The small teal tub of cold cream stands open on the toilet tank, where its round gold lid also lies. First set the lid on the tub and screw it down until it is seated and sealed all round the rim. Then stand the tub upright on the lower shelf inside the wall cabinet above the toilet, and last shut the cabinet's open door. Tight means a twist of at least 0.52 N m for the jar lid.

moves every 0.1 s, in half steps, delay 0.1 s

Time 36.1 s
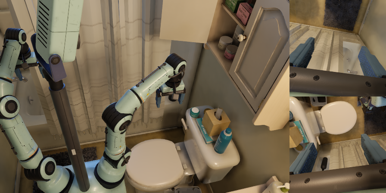C547 R533708432500600500403500477094e479678389 L368708469500600500403500477094e366686404

hold
R503510515507510498500
R508524538518524497500
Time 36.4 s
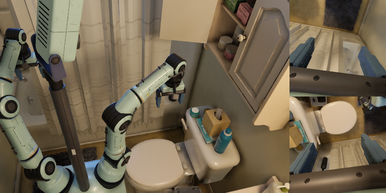C547 R533708432500600500403500477094e479678389 L368708469500600500403500477094e366686404

R513538560528540497500
R516544572535550498497
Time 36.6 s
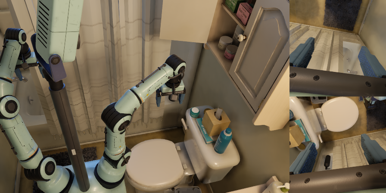C547 R533710435501600506401502485094e478678388 L368708469500600500403500477094e366686404

R519548578540558502500
R522550580544564503500
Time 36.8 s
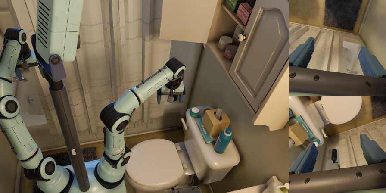C547 R535714442503599516400503500091e477678388 L368708469500600500403500477094e366686404

R527552581545570505500
R531554582546574510500e474500513
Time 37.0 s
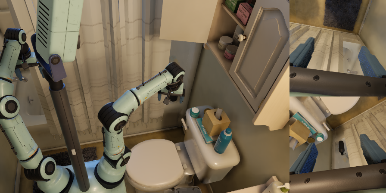C547 R537719449507596527402501520091e475678388 L368708469500600500403500477094e366686404

R534556582547578512500e478498521
R537558582549580516497e481498523
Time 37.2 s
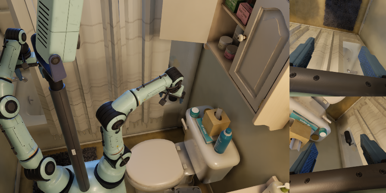C547 R539723456511592538409494540091e473678389 L368708469500600500403500477094e366687404

R541558580550584518500
R546560579552586522500
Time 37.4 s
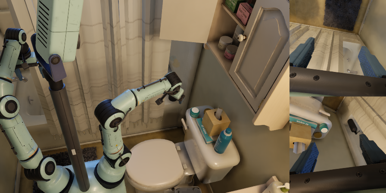C547 R542728463517587547421483559088e472678391 L368708469500600500403500477094e366686404

R552562576552590525500
R556564574553590527500
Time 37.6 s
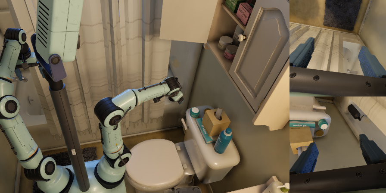C547 R546733469525580555440468573088e471678394 L368708469500600500403500477094e366686404

R558566571553592530500
R564568567553592530497
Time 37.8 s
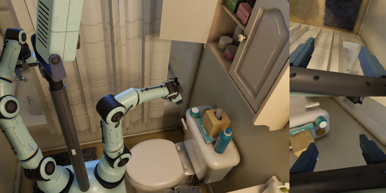C547 R551739476533574559464453580088e472678397 L368708469500600500403500477094e366686404

R567568563554594531500
R570568557554594531500
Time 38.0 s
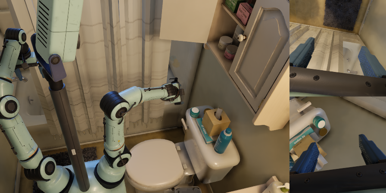C547 R557744482543568559491438578085e475678402 L368708469500600500403500477094e366686404

R571568553556594533500
R572566548557592534497
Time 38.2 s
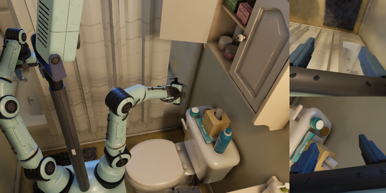C547 R563750486553564556518427566085e480679408 L368708469500600500403500477094e366686404

R571564545559590535500
R569562538558588537500
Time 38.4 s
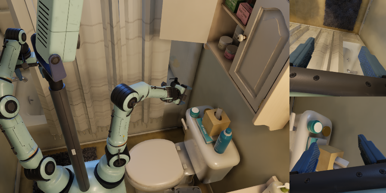C547 R569756490561560551541421545082e484681416 L368708469500600500403500477094e366686404

R566560530556586538500
R562556525555584540500
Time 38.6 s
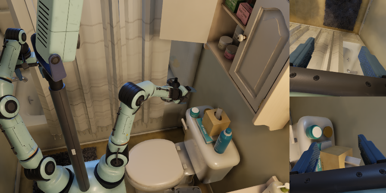C547 R575761494567559545557420518082e491683421 L368708469500600500403500477094e366686404

R556554523555582540500
R553550520552578540497
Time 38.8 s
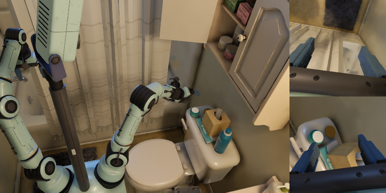C547 R580766496570561537568427490082e503687421 L368708469500600500403500477094e366686404

R549548516550574540500
R545544514547570541500
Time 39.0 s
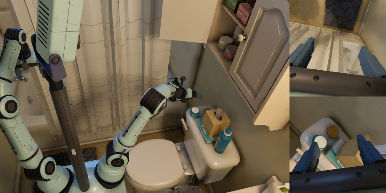C547 R584770497571564530570439463079e513692422 L368708469500600500403500477094e366686404

R541540513545568540500
R538538510542566540500
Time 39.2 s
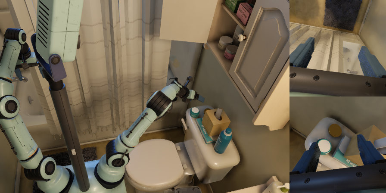C547 R588774499568569525567455441079e520697423 L368708469500600500403500477094e366686404

R532534511539560537500
R529532508535556536497
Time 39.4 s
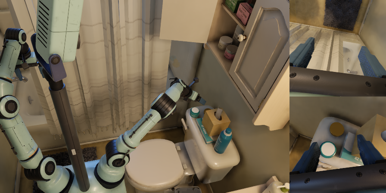C547 R592777499564574521558471424079e526702424 L368708469500600500403500477094e366686404

R526528509530552532500
R523526506527548533500
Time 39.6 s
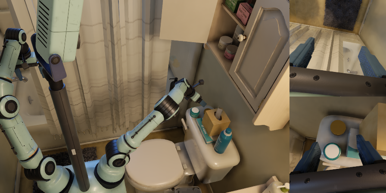C547 R594780500560578518547485413076e529706425 L368708469500600500403500477094e366686404

R517518504521536525500
R510510503
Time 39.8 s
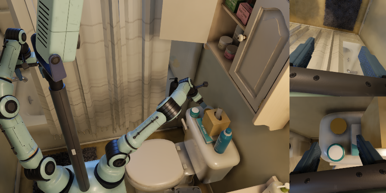C547 R596782501554582516535496406076e532711427 L368708469500600500403500477094e366686404

hold
hold
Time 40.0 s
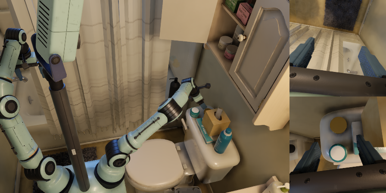C547 R597783501552584516530500405076e534713427 L368708469500600500403500477094e366686404

hold
R503502500
R513512503500504500500
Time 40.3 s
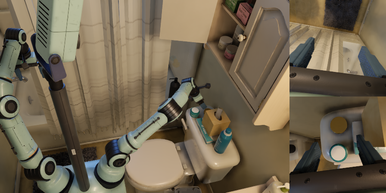C547 R597783501552584516530500404076e534713427 L368708469500600500403500477094e366686404

R531524507500506497497
R551540513501512496500
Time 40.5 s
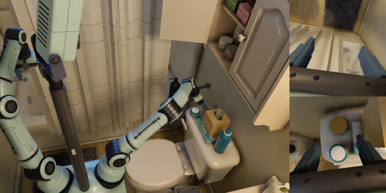C547 R597783501552584516529500404076e534714427 L368708469500600500403500477094e366686404

R567554519501514496497
R579564523502518494500
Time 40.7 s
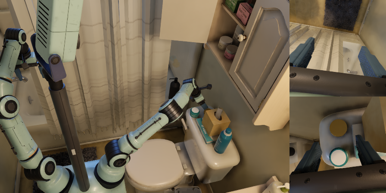C547 R601786502553583515527500404073e536718429 L368708469500600500403500477094e366686404

R582570523501518493500
R566574518501516493500
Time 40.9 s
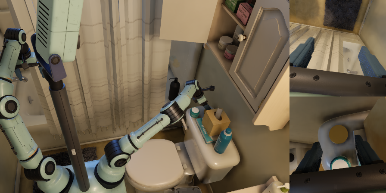C547 R607791504555583512522500402070e539726434 L368708469500600500403500477094e366686404

R542574511
R522564505
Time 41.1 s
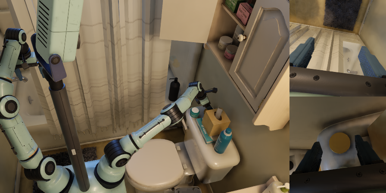C547 R614798506557582509517500401070e540736439 L368708469500600500403500477094e366686404

R509550502501502498500
R504530501
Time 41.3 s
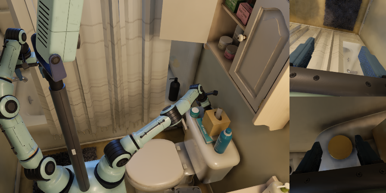C547 R616804506558581508515500401070e540742441 L368708469500600500403500477094e366686404

hold
hold
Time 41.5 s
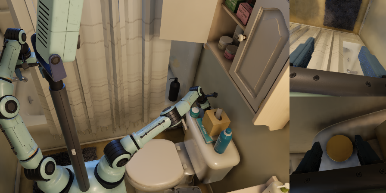C547 R617807506558581508514500401070e540744442 L368708469500600500403500477094e366686404

hold
R498510499
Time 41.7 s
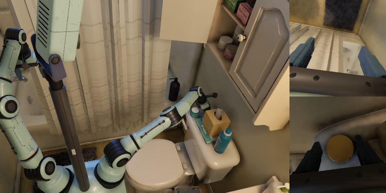C547 R617808507558581509514500401070e540744442 L368708469500600500403500477094e366686404

R498518499
R498524499
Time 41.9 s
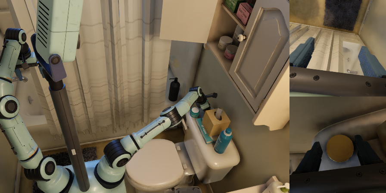C547 R617808507558581509514500401070e540744442 L368708469500600500403500477094e366686404

R498522499
R498516499
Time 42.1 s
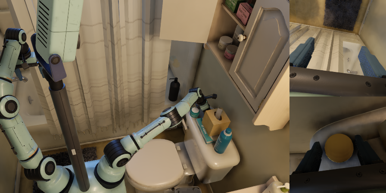C547 R617811506558581508514500401070e540745442 L368708469500600500403500477094e366686404

hold
hold
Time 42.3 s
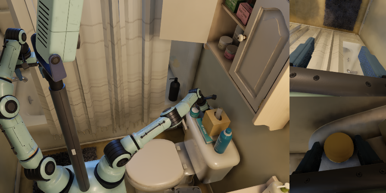C547 R616812506558581509514500401070e540746442 L368708469500600500403500477094e366686404

R500500500500500500486
hold
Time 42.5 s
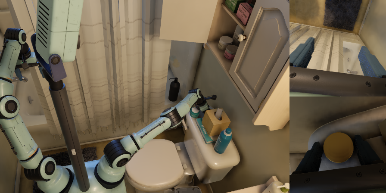C547 R616812506558581509514500401070e540746442 L368708469500600500403500477094e366686404

hold
hold
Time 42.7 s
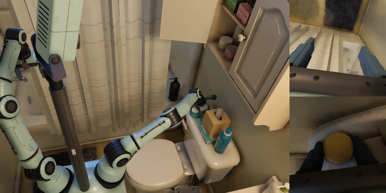C547 R616812506558581509514500401061e540746442 L368708469500600500403500477094e366686404

R500496500
R500482500500500500495
R500464500
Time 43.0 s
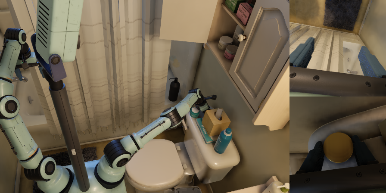C547 R616812506558581509514500401061e540746442 L368708469500600500403500477094e366686404

R497440500
R493424499
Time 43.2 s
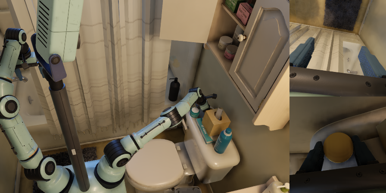C547 R617808506558581509514500401061e540745442 L368708469500600500403500477094e366686404

R473426498503496503500
R451440494506492505500
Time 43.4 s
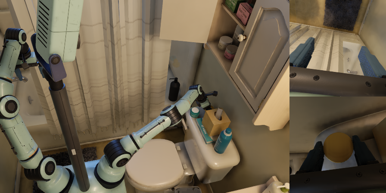C547 R616802506558581509514500401061e540741441 L368708469500600500403500477094e366686404

R431468490509488508500
R426488489509488508500
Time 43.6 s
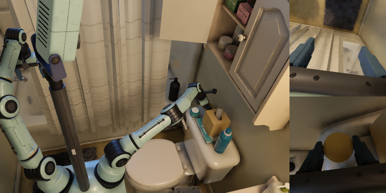C547 R611797506557581512517503401061e540734438 L368708469500600500403500477094e366686404

R432502491508490506500
R448504494506494505500
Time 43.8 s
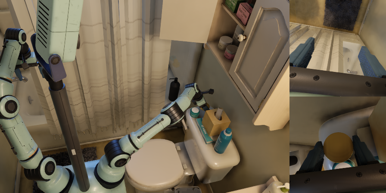C547 R605796505555582517521506402061e539726433 L368708469500600500403500477094e366686404

R470504496
hold
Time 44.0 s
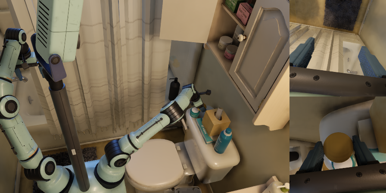C547 R601796504553582519522508403061e538722431 L368708469500600500403500477094e366686404

hold
hold
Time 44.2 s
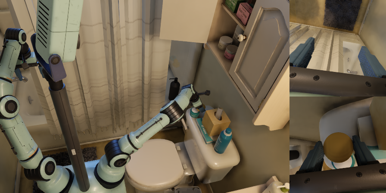C547 R600797504553583519522508403061e537721430 L368708469500600500403500477094e366686404

R485500493505500504500
R470502486509500508500
R461500481512500507500
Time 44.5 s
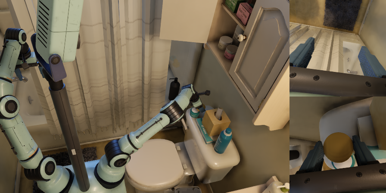C547 R599797504553583520522509403061e537720430 L368708469500600500403500477094e366686404

R464502484511500509500
R476504488
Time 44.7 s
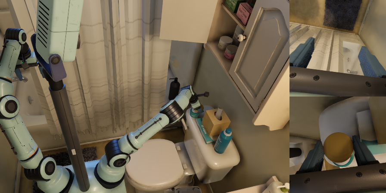C547 R596797502551583523522513403061e536717428 L368708469500600500403500477094e366686404

R489508494
R496510499502498501500
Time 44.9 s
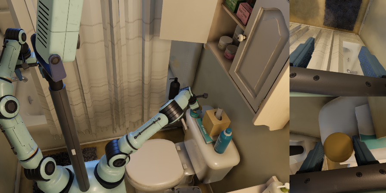C547 R593797501549584525522516404061e536714426 L368708469500600500403500477094e366686404

R500514500e508508496
R500514500e508510496
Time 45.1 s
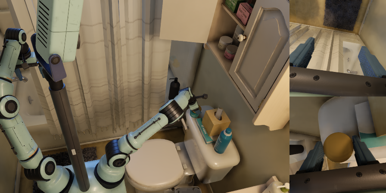C547 R593798501548584525522517404061e536714426 L368708469500600500403500477094e366686404

R499514502
R496510505
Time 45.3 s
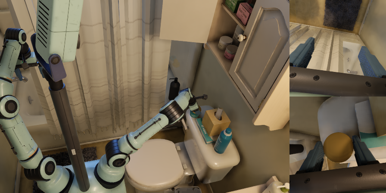C547 R593799501548584526522517404061e536715426 L368708469500600500403500477094e366686404

R494504508
R494502511
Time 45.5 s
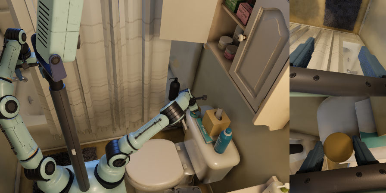C547 R593800501548584526522517404061e537716426 L368708469500600500403500477094e366686404

R493500512
R493500512
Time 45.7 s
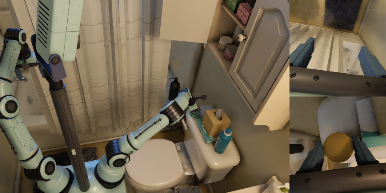C547 R592800502548584526522517404061e537716426 L368708469500600500403500477094e366686404

R491500511498500499500
R492504509492500494500
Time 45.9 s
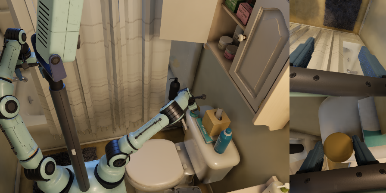C547 R592800503548584526522517404061e537716427 L368708469500600500403500477094e366686404

R495508506483500489500
R496512505477500484500
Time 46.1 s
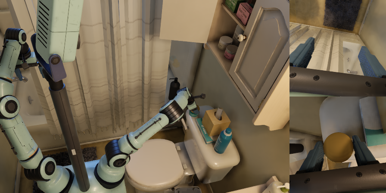C547 R591800504549584525523515404061e536717428 L368708469500600500403500477094e366686404

R497514503477500484500
R499510502485500487500
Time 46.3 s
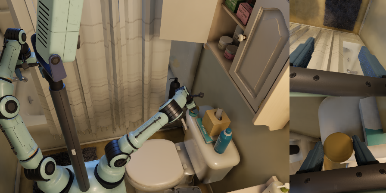C547 R591801504553583519523508403061e536718431 L368708469500600500403500477094e366686404

hold
hold
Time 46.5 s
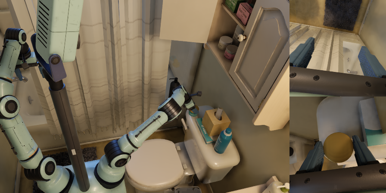C547 R590802505557581514523501403061e535719434 L368708469500600500403500477094e366686404

hold
R501502498500502500511
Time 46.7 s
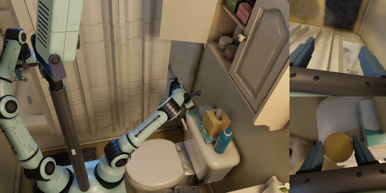C547 R590802505557581514523500403061e535720434 L368708469500600500403500477094e366686404

R501500498
hold
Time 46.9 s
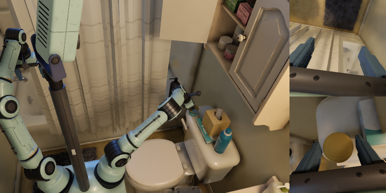C547 R590802505557581514523500403072e535720434 L368708469500600500403500477094e366686404

hold
R502500501503500490500
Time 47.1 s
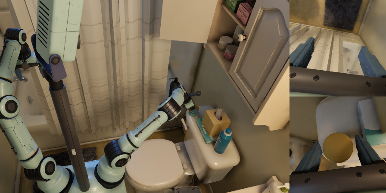C547 R590802505557581513523500403072e535720434 L368708469500600500403500477094e366686404

R503504500505500478500
R500508500507500469500
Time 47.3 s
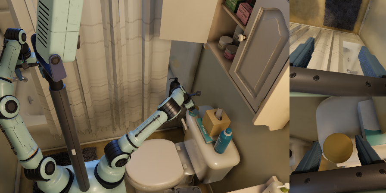C547 R591802505560579514522500403072e534719434 L368708469500600500403500477094e366686404

R500508500508500465500
R500510500508500462500
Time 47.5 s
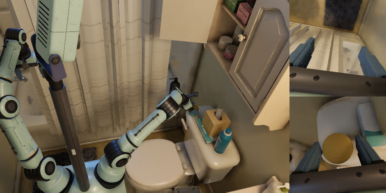C547 R591803505567573515522500403072e533719435 L368708469500600500403500477094e366686404

R502512501509500461500
R502514501510500459500
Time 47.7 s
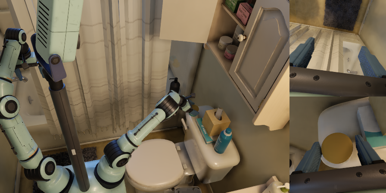C547 R591804504575564517522500403072e532719437 L368708469500600500403500477094e366686404

R502512501511498458500
R500512500511498455500
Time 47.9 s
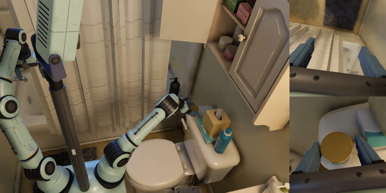C547 R591805504582554518522500403072e532721439 L368708469500600500403500477094e366686404

R500512500511500455500
R499514502510500456500
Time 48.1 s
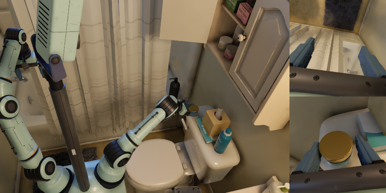C547 R591806504588543521523500403072e532724441 L368708469500600500403500477094e366686404

R500514503510500459500
R500514500510500459500
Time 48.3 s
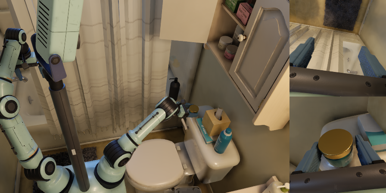C547 R591807504593530522523500403072e533729444 L368708469500600500403500477094e366686404

R500512500509500461500
R500512500509500464500
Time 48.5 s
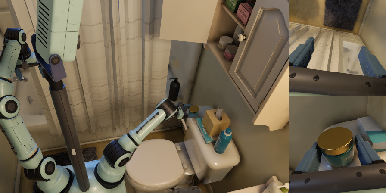C547 R591808505596519522523500403072e533735447 L368708469500600500403500477094e366686404

R499510502508500468500
R500508500505500478500
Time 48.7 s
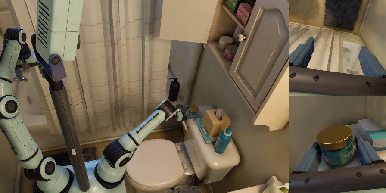C547 R591809505597508523523500403072e533741449 L368708469500600500403500477094e366686404

hold
R500500500501500496500
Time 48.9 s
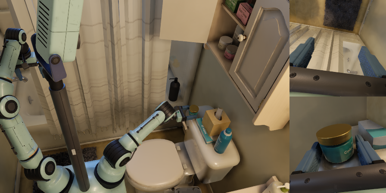C547 R591810505597501523523500403072e533746451 L368708469500600500403500477094e366686404

hold
hold
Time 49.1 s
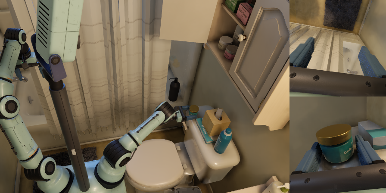C547 R591810505597500523523500403072e533746451 L368708469500600500403500477094e366686404

R500500500500500500483
hold
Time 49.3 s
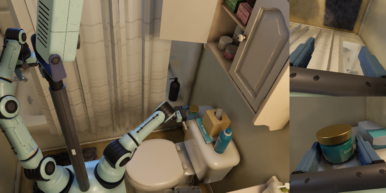C547 R591810505597500523523500403072e533747451 L368708469500600500403500477094e366686404

hold
hold
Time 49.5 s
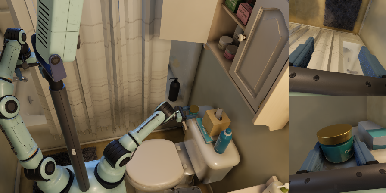C547 R591810505597500523523500403060e533747451 L368708469500600500403500477094e366686404

R498498499
R488484496500500500494e504484493
R474466494500498500500 L502502501500498500500
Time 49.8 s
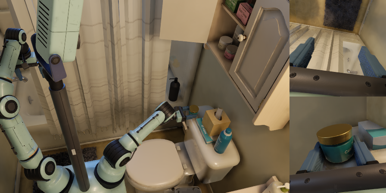C547 R591810505597500523523500403060e533747451 L368708469500600500403500477094e366686404

R445454494500492500500 L515514507500492500500
R420454497500484500500 L530528514500484500500
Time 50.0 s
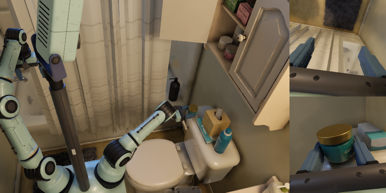C547 R588807504597500524524500403060e533744451 L369708469500600500403500476094e366686404

R397472503500472500500 L552548525500472500500
R384488509500462500500 L569562533500464500500
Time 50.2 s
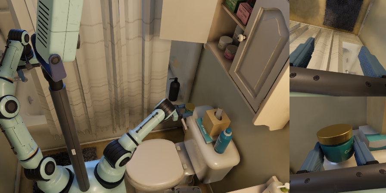C547 R581803504596500529529500404060e532739450 L371711470500600500404500471094e367686404

R377502511500456500500 L582574539500456500500
R375508511501456498500 L588578541500454500500
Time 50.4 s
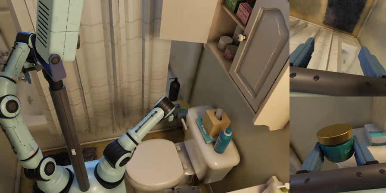C547 R571802504592500540540500408060e531736450 L377716473500600500408500461094e367686405

R372510512501456498500 L591578541500452500500
R372510512501454498500 L590580542501452498500
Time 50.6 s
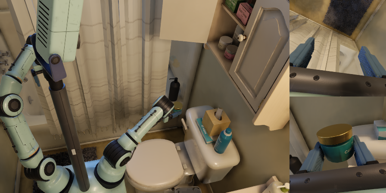C547 R560803505586500551551500414060e529734451 L385723477499600500414499448094e369687407

R372510512500454500500 L588580541501452498500
R372508509500454500500 L588580541501452498500
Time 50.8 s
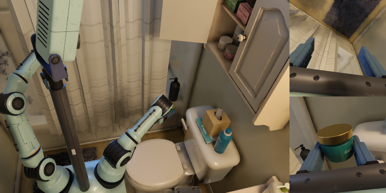C547 R549804506578500562562500422060e528735452 L393730481500600500423499437094e371687410

R372508509500456500500 L588580541500452500500
R372510509500456500500 L590580542500452500500
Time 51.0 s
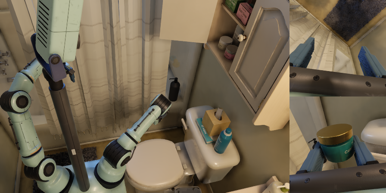C547 R538805507569500572572500431060e526736454 L400737484500600500432500426094e374688413

R370510510500454500500e482526522 L590580542500452500500
R370510507500454500500e500536510 L590578542501452498500
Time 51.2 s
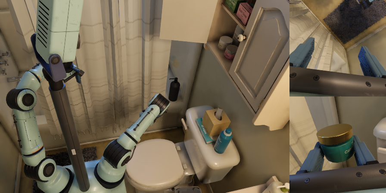C547 R527805508559500581581500441060e525737456 L408744488500600499444499417094e378690418

R368510506500454500500e516548500 L588578541501452498500
R370508505500456500500e526552493 L589580539501452498500
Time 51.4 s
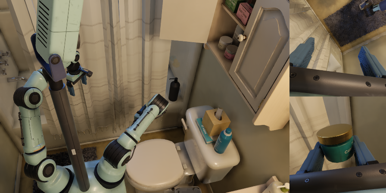C547 R516806509548500588588500452060e524740458 L416750491500600499456499410094e382693423

R370508505501454498500e517552498 L588580541502452501500
R370508505501454498500e502544507 L590582542500452500500
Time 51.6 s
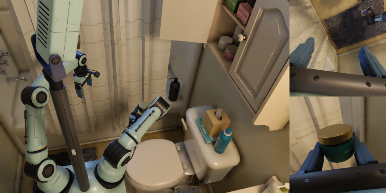C547 R505807509536501593593500464060e526744457 L423757495500600500469500405094e387696427

R368508503500454500500e483534517 L590582542500452500500
R367508505500454500500 L589584539501454498493
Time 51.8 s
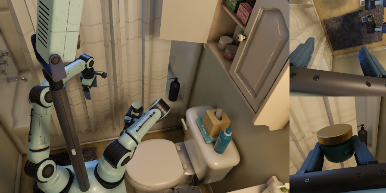C547 R494808509523500597597500477060e526748458 L431764498500600499483499401094e393700432

R368508503500454500500 L586592537503454500500
R369510502500456500500 L584598533503456500493
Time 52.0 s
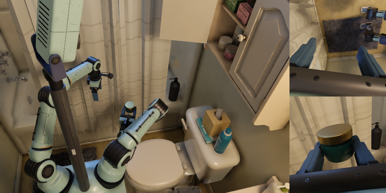C547 R482809510510500600600500490060e524750460 L439771502500600499497499400087e400705436

R376508500500458500500 L578602525500460500500
R386508500500460500500 L570598519500466500496
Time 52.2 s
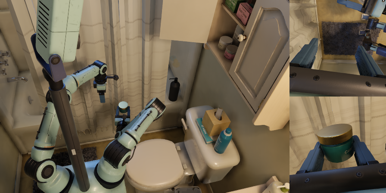C547 R471809510496500600600500504060e521752462 L446780504500600500510500401080e406711440

R410506499500468500500e465504521 L554582513500474500500
R433504500500476500500 L539560509501482498500
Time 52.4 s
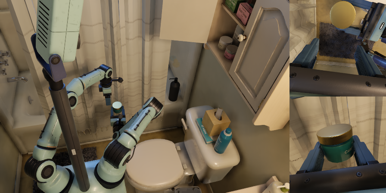C547 R461810510485500599599500515060e518753465 L452788506500600499520499402076e412717442

R462502500 L521534506501490498500
R483500499500494500500
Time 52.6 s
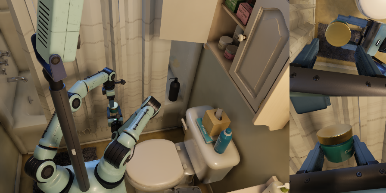C547 R456811510478500598598500522060e515753466 L455793507500600500525500403076e415722444

R496500499 L502504501500498500500
L500500500
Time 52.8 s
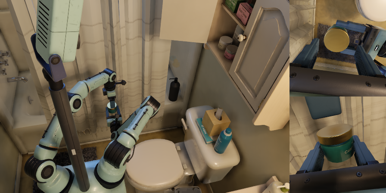C547 R455811510477500597597500523060e514753467 L455795507500600500526500403076e416723444

hold
L500502500
L500512500
L499526502
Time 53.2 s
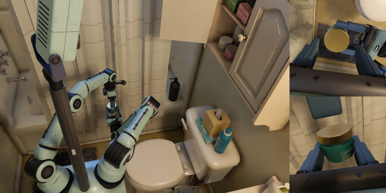C547 R455811510477500597597500523060e514753467 L455795507500600500527500404076e416723444

L499540502
L499546504
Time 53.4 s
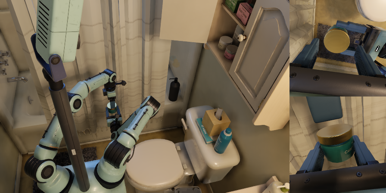C547 R455811510477500597597500523060e514753467 L455796507500600500526500404076e416724444

L500544503
L497534503
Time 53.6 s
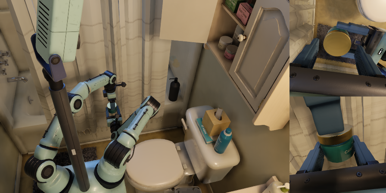C547 R455811510477500597597500523060e514753467 L455800507500600500526500404076e417725445

L499520502
hold
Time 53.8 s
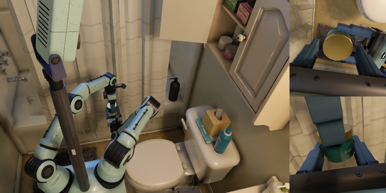C547 R455811510477500597597500523060e514753467 L455803508500600500526500404076e417727446

hold
L500500500500500500479
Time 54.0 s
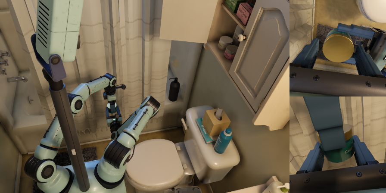C547 R455811510477500597597500523060e514753467 L455805508500600500526500404076e417727446

hold
L500500500
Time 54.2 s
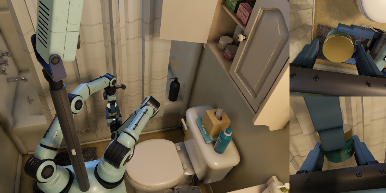C547 R455811510477500597597500523060e514753467 L455805508500600500526500404064e417727446

hold
L500500500500506500500
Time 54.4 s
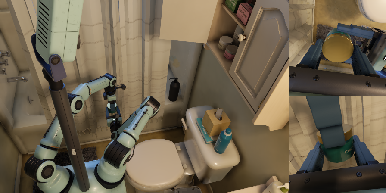C547 R455811510477500597597500523060e514753467 L455805508500600499526499404061e417727446

L500500500500534500493
L500502500502568501500
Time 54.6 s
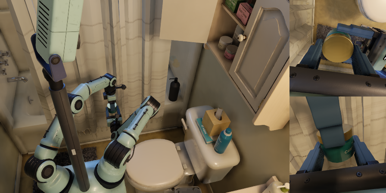C547 R455811510477500597597500523060e514753467 L455805508500600499525499403061e417727446

L500502500500602500500
L500502500500622500500
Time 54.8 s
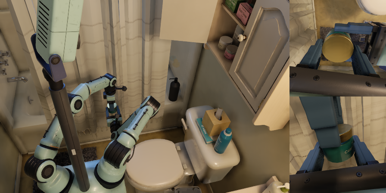C547 R455811510477500597597500523060e514753467 L455805507500600500503500400061e416727446

L499502502500634500500
L500500500500638500500
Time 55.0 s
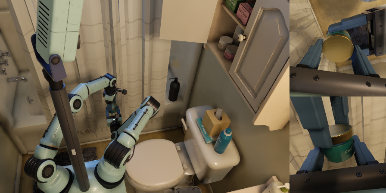C547 R455811510477500597597500523060e514753467 L455805508500600500467500406061e415728447

L500500500500640500500
L500500500500640500500
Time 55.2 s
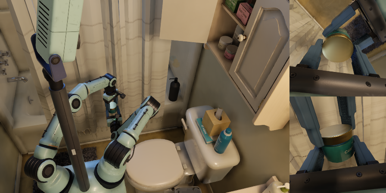C547 R455811510477500597597500523060e514753467 L455805508500600500432500426061e414728448

L500502500500640500500
L500502500500638500500e481512510
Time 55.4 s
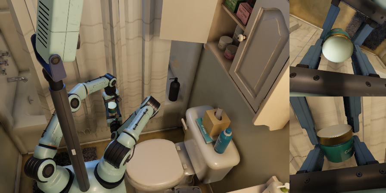C547 R455811510477500597597500523060e514753467 L455805508500600500408500460061e413729448

L500502500500638500500
L500502500500638500500
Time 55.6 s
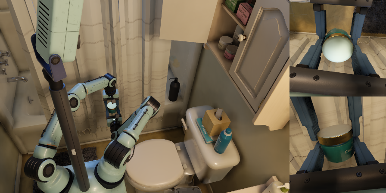C547 R455811510477500597597500523060e514753467 L455805508500600500400500499061e411730449

L499502502500640500500
L500500500502640501500
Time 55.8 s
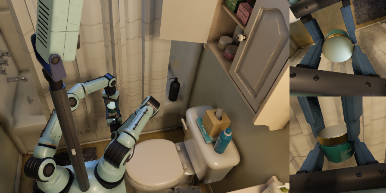C547 R455811510477500597597500523060e514753467 L455805508500600499408501539061e410731450

L499500502502640501500
L499502502502640501500
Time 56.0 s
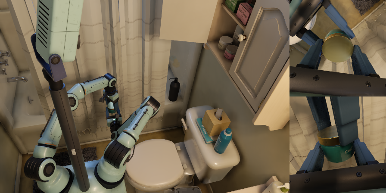C547 R455811510477500597597500523060e514753467 L455805508500600500431501573061e409732451

L499502502500640500500
L499502502500640500500
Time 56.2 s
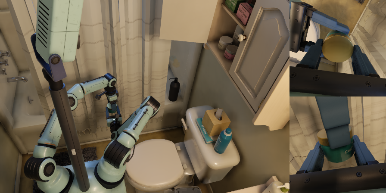C547 R455811510477500597597500523060e514753467 L455805508500600500466500594061e408733451

L499502502502638501500
L500500500502638501500e486514504
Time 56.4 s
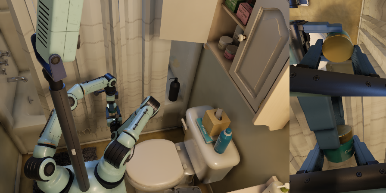C547 R455811510477500597597500523060e514753467 L455805508500600499506501600061e407734452

L500500500502640501500
L499502502500640500500
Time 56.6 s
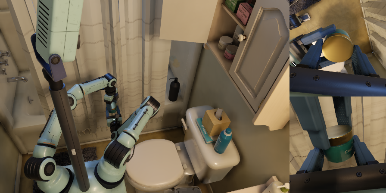C547 R455811510477500597597500523060e514753467 L455805507500600500545500589061e407735452

L499502502500638500500
L499502502501632498500
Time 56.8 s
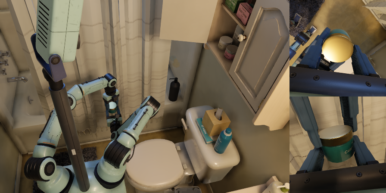C547 R455811510477500597597500523060e514753467 L455805507500600499577500564061e406736453

L499500502501620498500
L498500499500606500500
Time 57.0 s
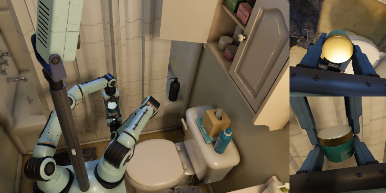C547 R455811510479500598598500521060e514754467 L455805508500600500595500532061e405737453

L500500497500572500504
hold
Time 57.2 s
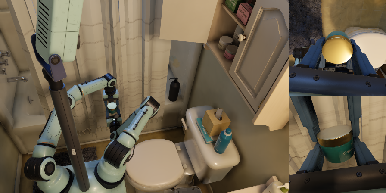C547 R455811510480500598598500520061e514754467 L455805508501600500600499504060e404738453

hold
L498500499500510503500
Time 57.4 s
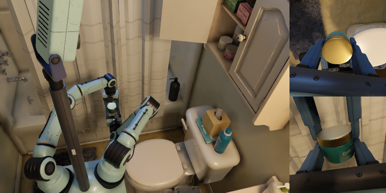C547 R455811509480500598598500520061e514754467 L455805508501600500600499496060e404738453

hold
hold
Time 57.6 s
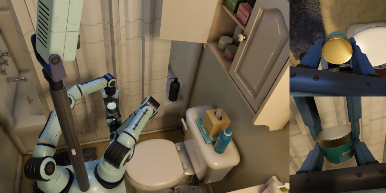C547 R455811509480500598598500520060e514754467 L455805508500600500600500495060e404738453

hold
L498500499500502500517
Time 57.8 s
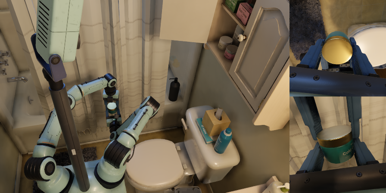C547 R455811509480500598598500520060e514754467 L455805508500600500600500495060e405738453

L498498499500500500500
L500482497
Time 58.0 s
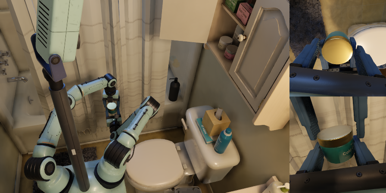C547 R455811509478500598598500522060e514754467 L455805508500600500600500494077e404738453

L500460497
L494432495500498500500
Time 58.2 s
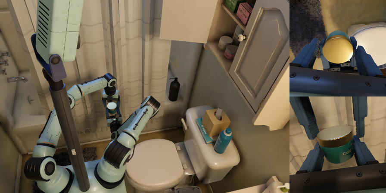C547 R455811510477500597597500523060e514753467 L455804508500600500600500495077e404737453

R503496503 L484414492500496500503
R518486510500506500500 L458414481499492502500
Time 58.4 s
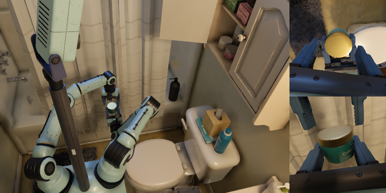C547 R455811510477500597597500523060e514753467 L454798507500600500600500495080e404735453

R539472519500512500500 L433424468499486502500e421436482
R566454530500522500500 L409440459500482500500
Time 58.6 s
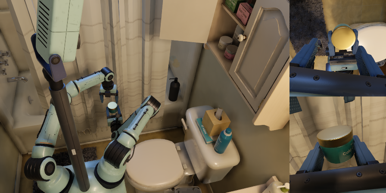C547 R456810510479500598598500521060e515752466 L451790506500600500600500498080e402730451

R586438540500528500500 L399448453498480499505
R603428545502534501500 L397454452498480499500
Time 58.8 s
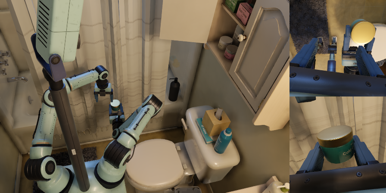C547 R462806513485500599599500515060e516748465 L443785502500600501600500503085e393724450

R611424547502536501500 L397454452497480500500
R613422548502536501500e513406456 L397456452499480502500
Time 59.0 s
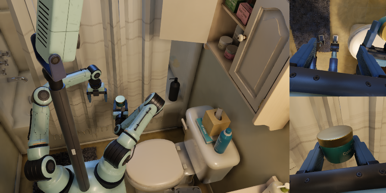C547 R471799517495500600600500505060e519742462 L434781498500600500600500509085e383718446

R614420547500536500500 L397456452499480502504
R614414541500538500500 L403460454500480500500
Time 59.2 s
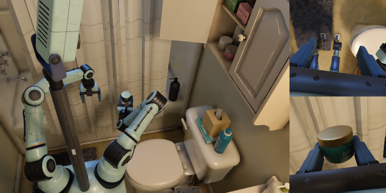C547 R481793521505500600600500495060e521734458 L425778494500600500599500515089e376713442

R613412533500540500500 L414462460500482500500
R612408521500542500500 L430470469500486500500
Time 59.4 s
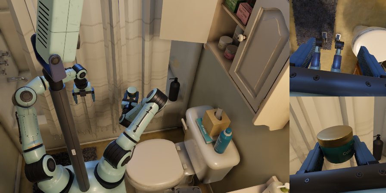C547 R491786525517500599599500483060e521726454 L417774490500600500598500521089e369708436

R611406513500542500500 L451478478499490502500
R609402499501544498500 L473488486
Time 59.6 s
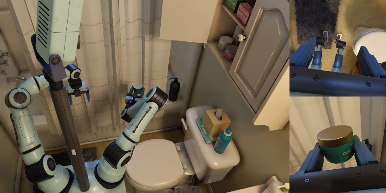C547 R500778527529500596596500471060e520718449 L411771488500600501597500525089e365704430

R605398488501544498500
R600396476500546500500
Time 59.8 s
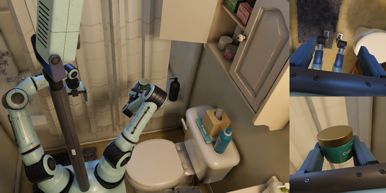C547 R510770527541500591591500459060e518710444 L409771486500600500596500527089e363703428

R595394466500546500500
R591394455500546500500
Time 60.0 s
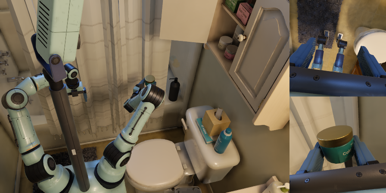C547 R518761525552500585585500448060e514703439 L409770486500600500596501527089e363703428

R586394446500546500500
R583394439500546500500
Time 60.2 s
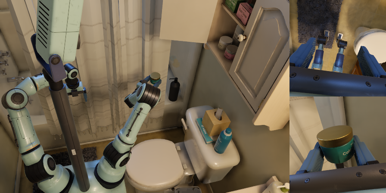C547 R526752521563500577577500437060e509696433 L409770486499600500596501527089e363703428

R579394435500546500500
R578394432500546500500
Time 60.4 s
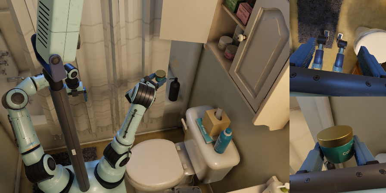C547 R533743516573500568568500427060e503689427 L409770486499600500596501527089e363703428

R578394432501546498500
R577394434501544498500
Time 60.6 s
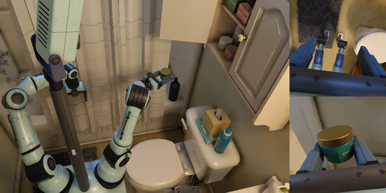C547 R540734510582500558558500418060e497685421 L409770486499600500596501527089e363703428

R576394433500544500500
R574394431500544500500
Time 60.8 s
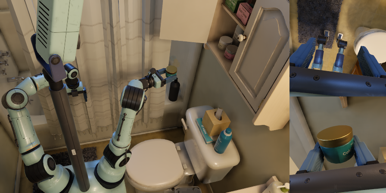C547 R546725504589500546546500411060e492682417 L409770486499600500596501527089e363703428

R574394431500546500500e468488479
R574394431500546500500
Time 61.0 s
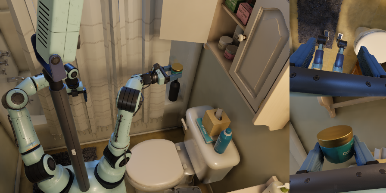C547 R553715498594500534534500406060e488681413 L409770486499600500596501527089e363703428

R573394433500546500500
R571394432500544500500
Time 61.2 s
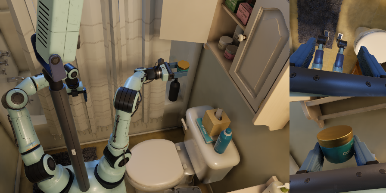C547 R559706493598500521521500402060e486680412 L409770486499600500596501527089e363703428

R566394432501540498500
R558394439501530498500
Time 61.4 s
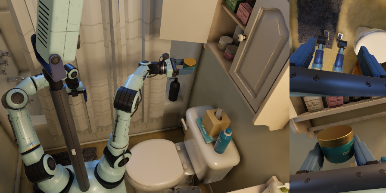C547 R565697487600501508508500400060e486680412 L409770486499600500596501527089e363703428

R546398447501518498500
R532412461
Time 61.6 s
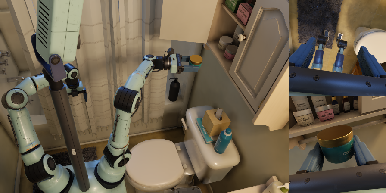C547 R570689482600501499499500400060e486680412 L409770486499600500596501527089e363703428

R520434472
R510462485
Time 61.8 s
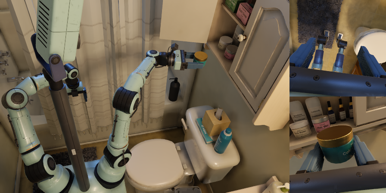C547 R573681478600500497497501400060e485680411 L409770486499600500596501527089e363703428

hold
hold
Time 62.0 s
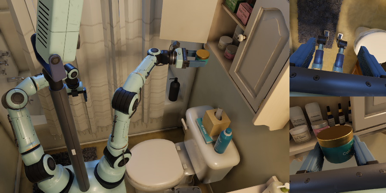C547 R574678477600500497497501400060e485680410 L409770486499600500596501527089e363703428

R500498500
hold
R503498500
R518500500
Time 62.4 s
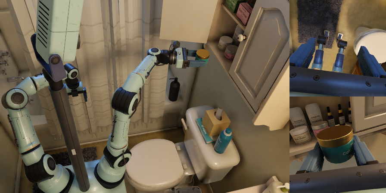C547 R574678477600500497497501400060e485680410 L409770486499600500596501527089e363703428

R538502498
R562506497
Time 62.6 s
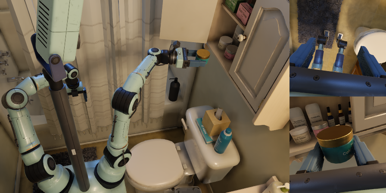C547 R575678477600500497497501400060e485680410 L409770486499600500596501527089e363703428

R577508498
R582506497
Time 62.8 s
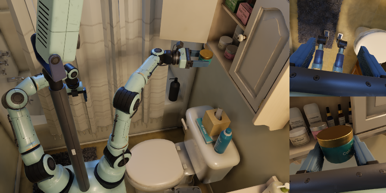C547 R579678477600500497497501400060e487680412 L409770486500600500596501527089e363703428

R582506497
R575504497498500499500
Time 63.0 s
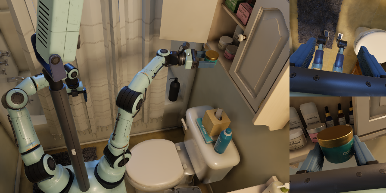C547 R586679477600500497497501400060e490681413 L409770486499600500596501527089e363703428

R568504496
R558504498
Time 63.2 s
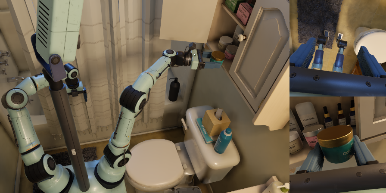C547 R593679476600500497497500400060e493682415 L409770486500600500596501527089e363703428

R551504498
R537508499
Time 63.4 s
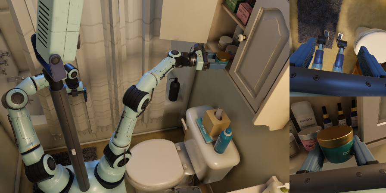C547 R599680476600500497497500400060e496683417 L409770486499600500596501527089e363703428

R521514499500500500510
R507512501500500500507
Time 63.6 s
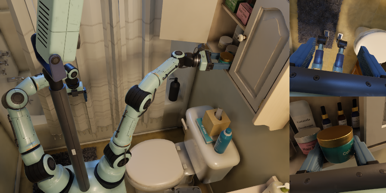C547 R603680476600500497497500400060e498684418 L409770486499600500596501527089e363703428

R499508502
R486502501
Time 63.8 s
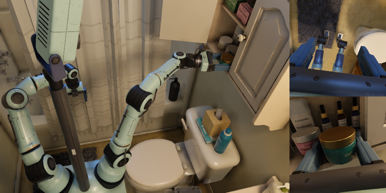C547 R604681476600500497497500400068e499685418 L409770486499600500596501527089e363703428

R473498501
R458496501
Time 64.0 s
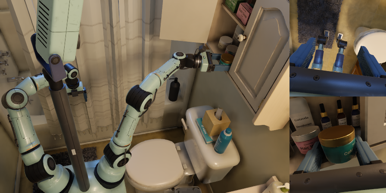C547 R603682476600500497497500400067e499685418 L409770486499600500596501527089e363703428

R450494501
R455496502
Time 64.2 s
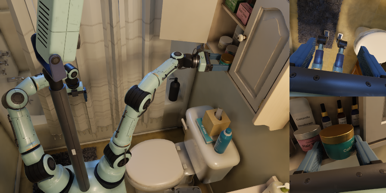C547 R600681476600500497497500400067e497684417 L409770486499600500596501527089e363703428

R466498501500502500473
hold
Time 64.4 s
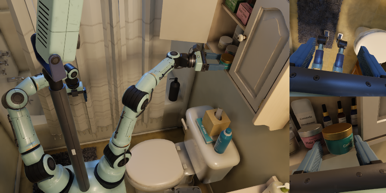C547 R596681476600500497497500400067e495683416 L409770486499600500596501527089e363703428

R496500502500504500500
hold
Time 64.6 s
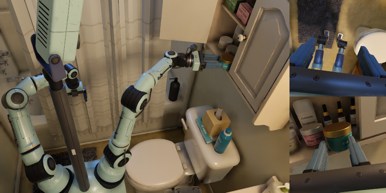C547 R593681476600500497497500400040e494682415 L409770486499600500596501527089e363703428

R504500501
R514500499
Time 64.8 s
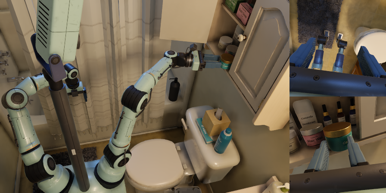C547 R594681476600500496496500400040e494683416 L409770486499600500596501527089e363703428

R525500497
R535500498
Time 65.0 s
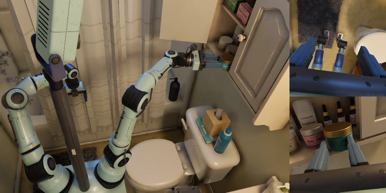C547 R594681476600500495495500400040e495683416 L409770486499600500596501527089e363703428

R538500500
R538500500
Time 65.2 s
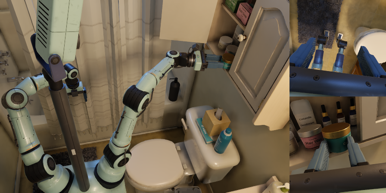C547 R597681476600500495495500400040e496683417 L409770486500600500596501527089e363703428

R537500499
R537500499
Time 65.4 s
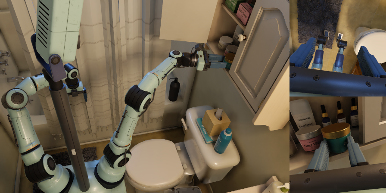C547 R600681476600500495495500400040e498684418 L409770486500600500596501527089e363703428

R538502500
R537502499
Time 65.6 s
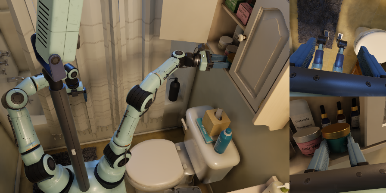C547 R603681476600500495495500400040e500685419 L409770486500600500596500527089e363703428

R534502499
R523500498
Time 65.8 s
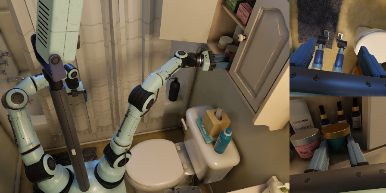C547 R606681476600500495495500400040e502686420 L409770486500600500596501527089e363703428

hold
hold
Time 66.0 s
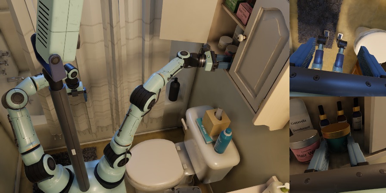C547 R609681476600500495495500400040e503687421 L409770486499600500596501527089e363703428

hold
R477498502
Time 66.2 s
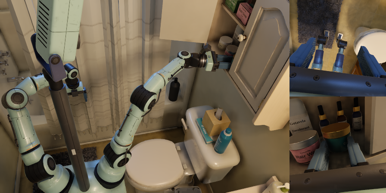C547 R609681476600500495495500400040e503687421 L409770486499600500596501527089e363703428

R453498503
R425496506
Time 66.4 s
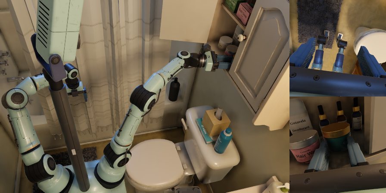C547 R608681476600500495495500400040e503687421 L409770486499600500596501527089e363703428

R409496503
R400496509500498500500e443476474
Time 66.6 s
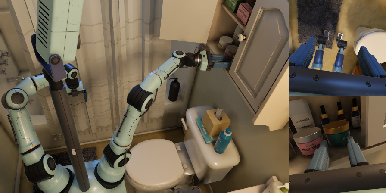C547 R601680477600500495495500400040e500685419 L409770486499600500596501527089e363703428

R395494515502494501495
R389492528500488500500
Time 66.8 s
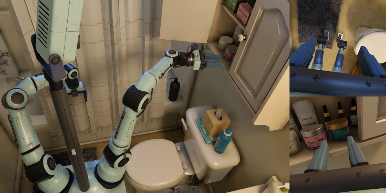C547 R592680477600500496496500400040e495683416 L409770486499600500596501527089e363703428

R382492543500480500495
R379492553500472500500
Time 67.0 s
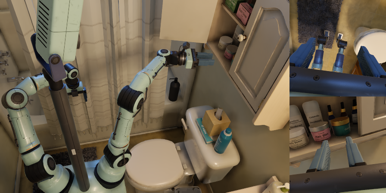C547 R583679480600500500500500400031e490681414 L409770486499600500596501527089e363702428

R377490559499468502495
R377490562499466502500
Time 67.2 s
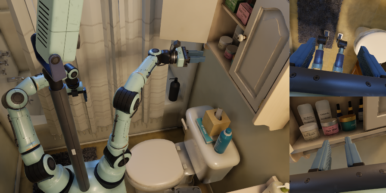C547 R572679484600499508508500400026e486680411 L409770486499600500596501527089e363702428

R374490565500466500495e466494472
R376490564500466500500
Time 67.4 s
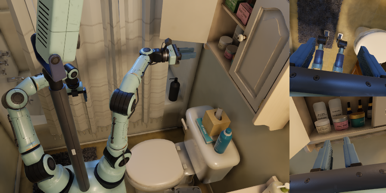C547 R562678490598500518518500402021e483679408 L409770486499600500596501527089e363702428

R374490562502466501496
R373490564500466500500
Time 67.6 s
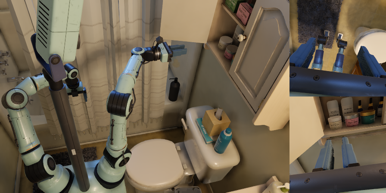C547 R551677495596500528528500404017e480678406 L409771486499600500596501527089e363703428

R374490565500468500497
R381492576500470500500
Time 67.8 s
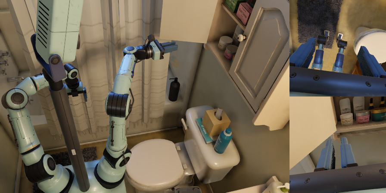C547 R540676501593500538538500407014e479678404 L409770486499600500596501527089e363703428

R390492584500474500500e522506539
R413496584500482500500
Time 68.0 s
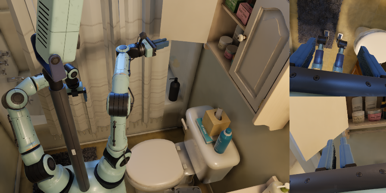C547 R530675507589500546546500411014e479678405 L409770486499600500596501527089e363703428

R436498582500490500500
R455498577500494500500
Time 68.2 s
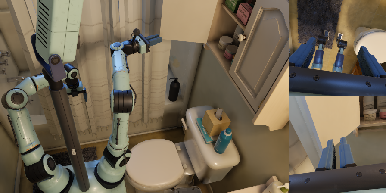C547 R522675514587500550550500413014e482679409 L409770486499600500596501527089e363703428

R470496578e620574634
R477496585502498501500e592592647
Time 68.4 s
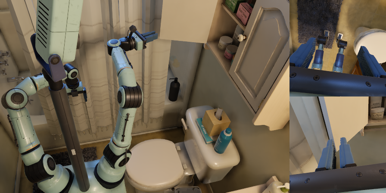C547 R518675521586500551551499414014e490682418 L409770486500600500596500527089e363703428

R484502593 L500500500
R506506590
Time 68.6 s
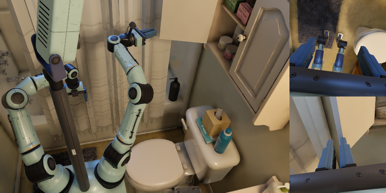C547 R517674528586501552552501414014e500689430 L409770486499600500596501527089e363702428

R536502576
R565498556
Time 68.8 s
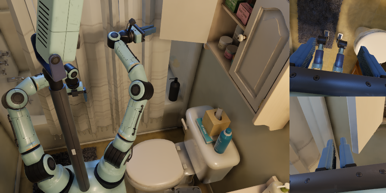C547 R517675536586501552552500414014e501697441 L409771486500600500596501527089e363703428

R572498525
R557498472501500498500
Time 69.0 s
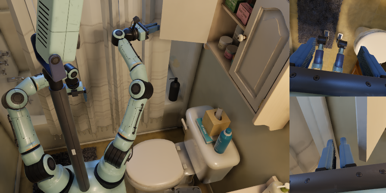C547 R523675540586501552552500414014e501700445 L409770486499600500596501527089e363703428

R534496424501502498500
R515496399
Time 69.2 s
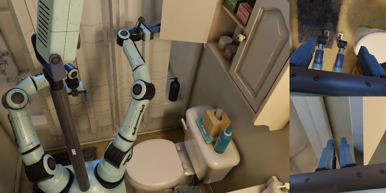C547 R528675538586500552552500414014e503699443 L409771487499600500596501527089e363703428

R508500401
R509504404497504500500e375414369
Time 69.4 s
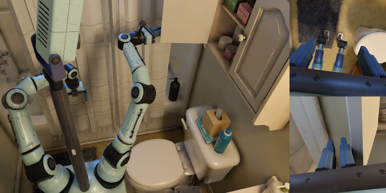C547 R530674529586499551551501414014e503692432 L409770486499600500596501527089e363703428

R517506397
R530502388499506502500
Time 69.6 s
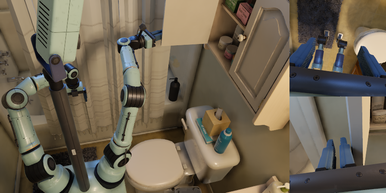C547 R530675521586499551551499414014e492683420 L409770486500600500596501527089e363703428

R545498379500508503500
R554498384500508503500
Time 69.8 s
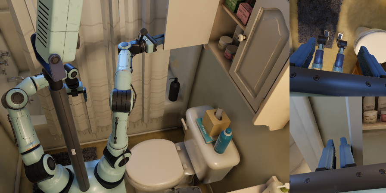C547 R533675512587499549549499413014e482679410 L409770486500600500596501527089e363703428

R560500392500508503500
R567500399
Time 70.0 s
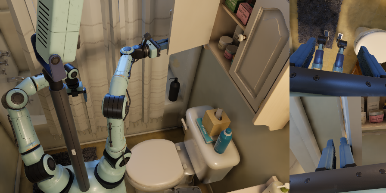C547 R537675502588500548548500412014e476678402 L409770486499600500596501527089e363703428

R574500406500506500500e472502443
R584500413500506500500e480504458
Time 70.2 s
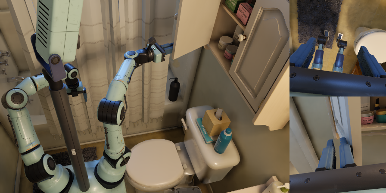C547 R543675493589500546546500411014e473678395 L409770486500600500596501527089e363703428

R590500421500508500500e489502473
R598502430500508500500
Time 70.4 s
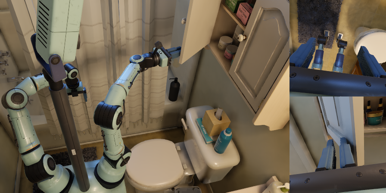C547 R550675486589500545545500411014e470678391 L409770486500600500596501527089e363703428

R603500440500508500500
R609502452
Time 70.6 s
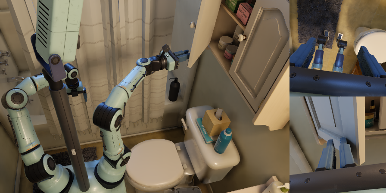C547 R559675480590500543543500410014e470678389 L409770486500600500596500527089e363703428

R613500463500506500500
R615500473500506500500
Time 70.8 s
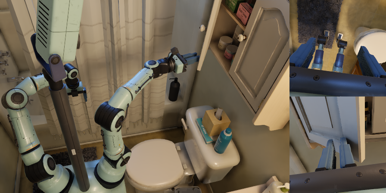C547 R568675476591500541541500409014e472678389 L409770486500600500596500527089e363702428

R618500482500506500500
R613500491500506500500
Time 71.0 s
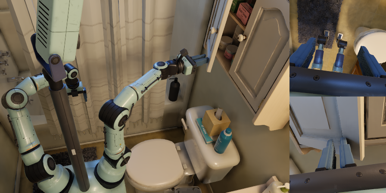C547 R578675474592500540540500408014e476678392 L409770486500600500596500527089e363702428

R602500501500506500500
R583500506
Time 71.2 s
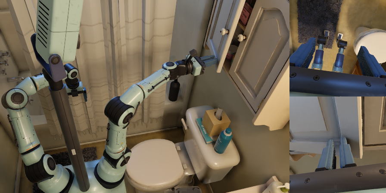C547 R588675473592500538538500408014e480678395 L409770486500600500596500527089e363702428

R563500508500504500500
R542500506
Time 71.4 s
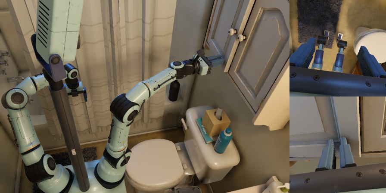C547 R595675474593500537537500407014e485678400 L409770486500600500596501527089e363702428

hold
hold
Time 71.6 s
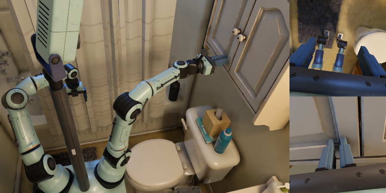C547 R598675474593500536536500407014e488679402 L409770486500600500596500527089e363702428

L502500501
hold
R507500501498500499508
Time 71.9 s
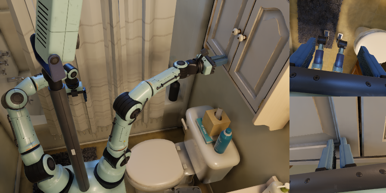C547 R598675474593500536536500407014e488679403 L409770486500600500596500527089e363702428

R497502500
R482508493500502500517
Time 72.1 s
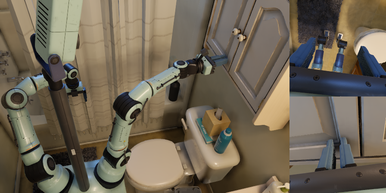C547 R597675475593500537537500407022e488679403 L409770486500600500596500527089e363703428

R454516490500500500500e465494477
R422524491500500500515
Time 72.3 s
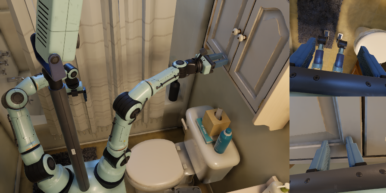C547 R597675474593500536536500407039e488679402 L409771487500600500596501527089e363703428

R403526493
R399528495500500500506
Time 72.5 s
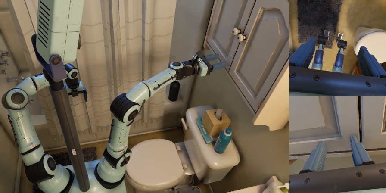C547 R592677473593500536536500407054e484678399 L409770486499600500596501526089e363703428

R415526493
R435522494
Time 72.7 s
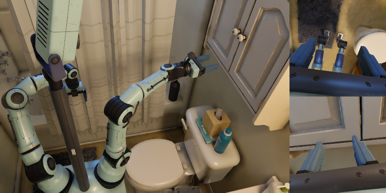C547 R583679473593500536536500407060e479678395 L409770486499600500596501527089e363703428

R458514497
hold
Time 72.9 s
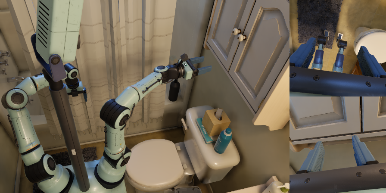C547 R576681472593500536536500407060e476678392 L409770486499600500596501527089e363703428

hold
R500500500
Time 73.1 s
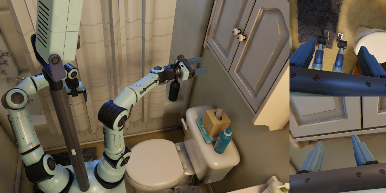C547 R574682472593500536536500407060e475678391 L409770486499600500596501527089e363703428

hold
hold
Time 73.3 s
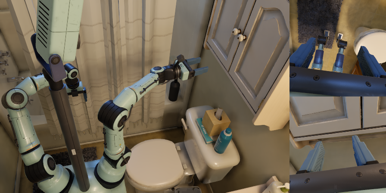C547 R574682472593500536536500407060e475678391 L409770486499600500596501527089e363703428

hold
hold
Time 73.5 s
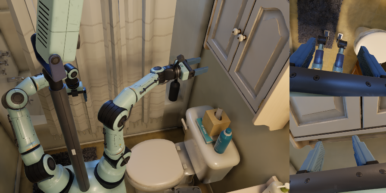C547 R574682472593500536536500407060e475678391 L409770486499600500596501527089e363703428

hold
hold
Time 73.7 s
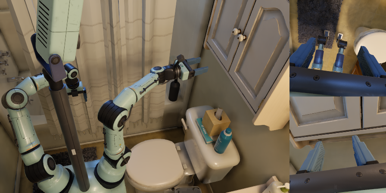C547 R574682472593500536536500407060e475678391 L409770486499600500596501527089e363703428

hold
hold
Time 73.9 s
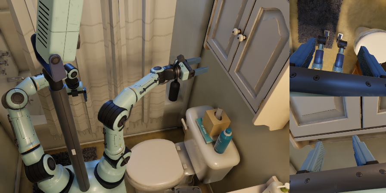C547 R574682472593500536536500407060e475678391 L409770486499600500596501527089e363703428

done
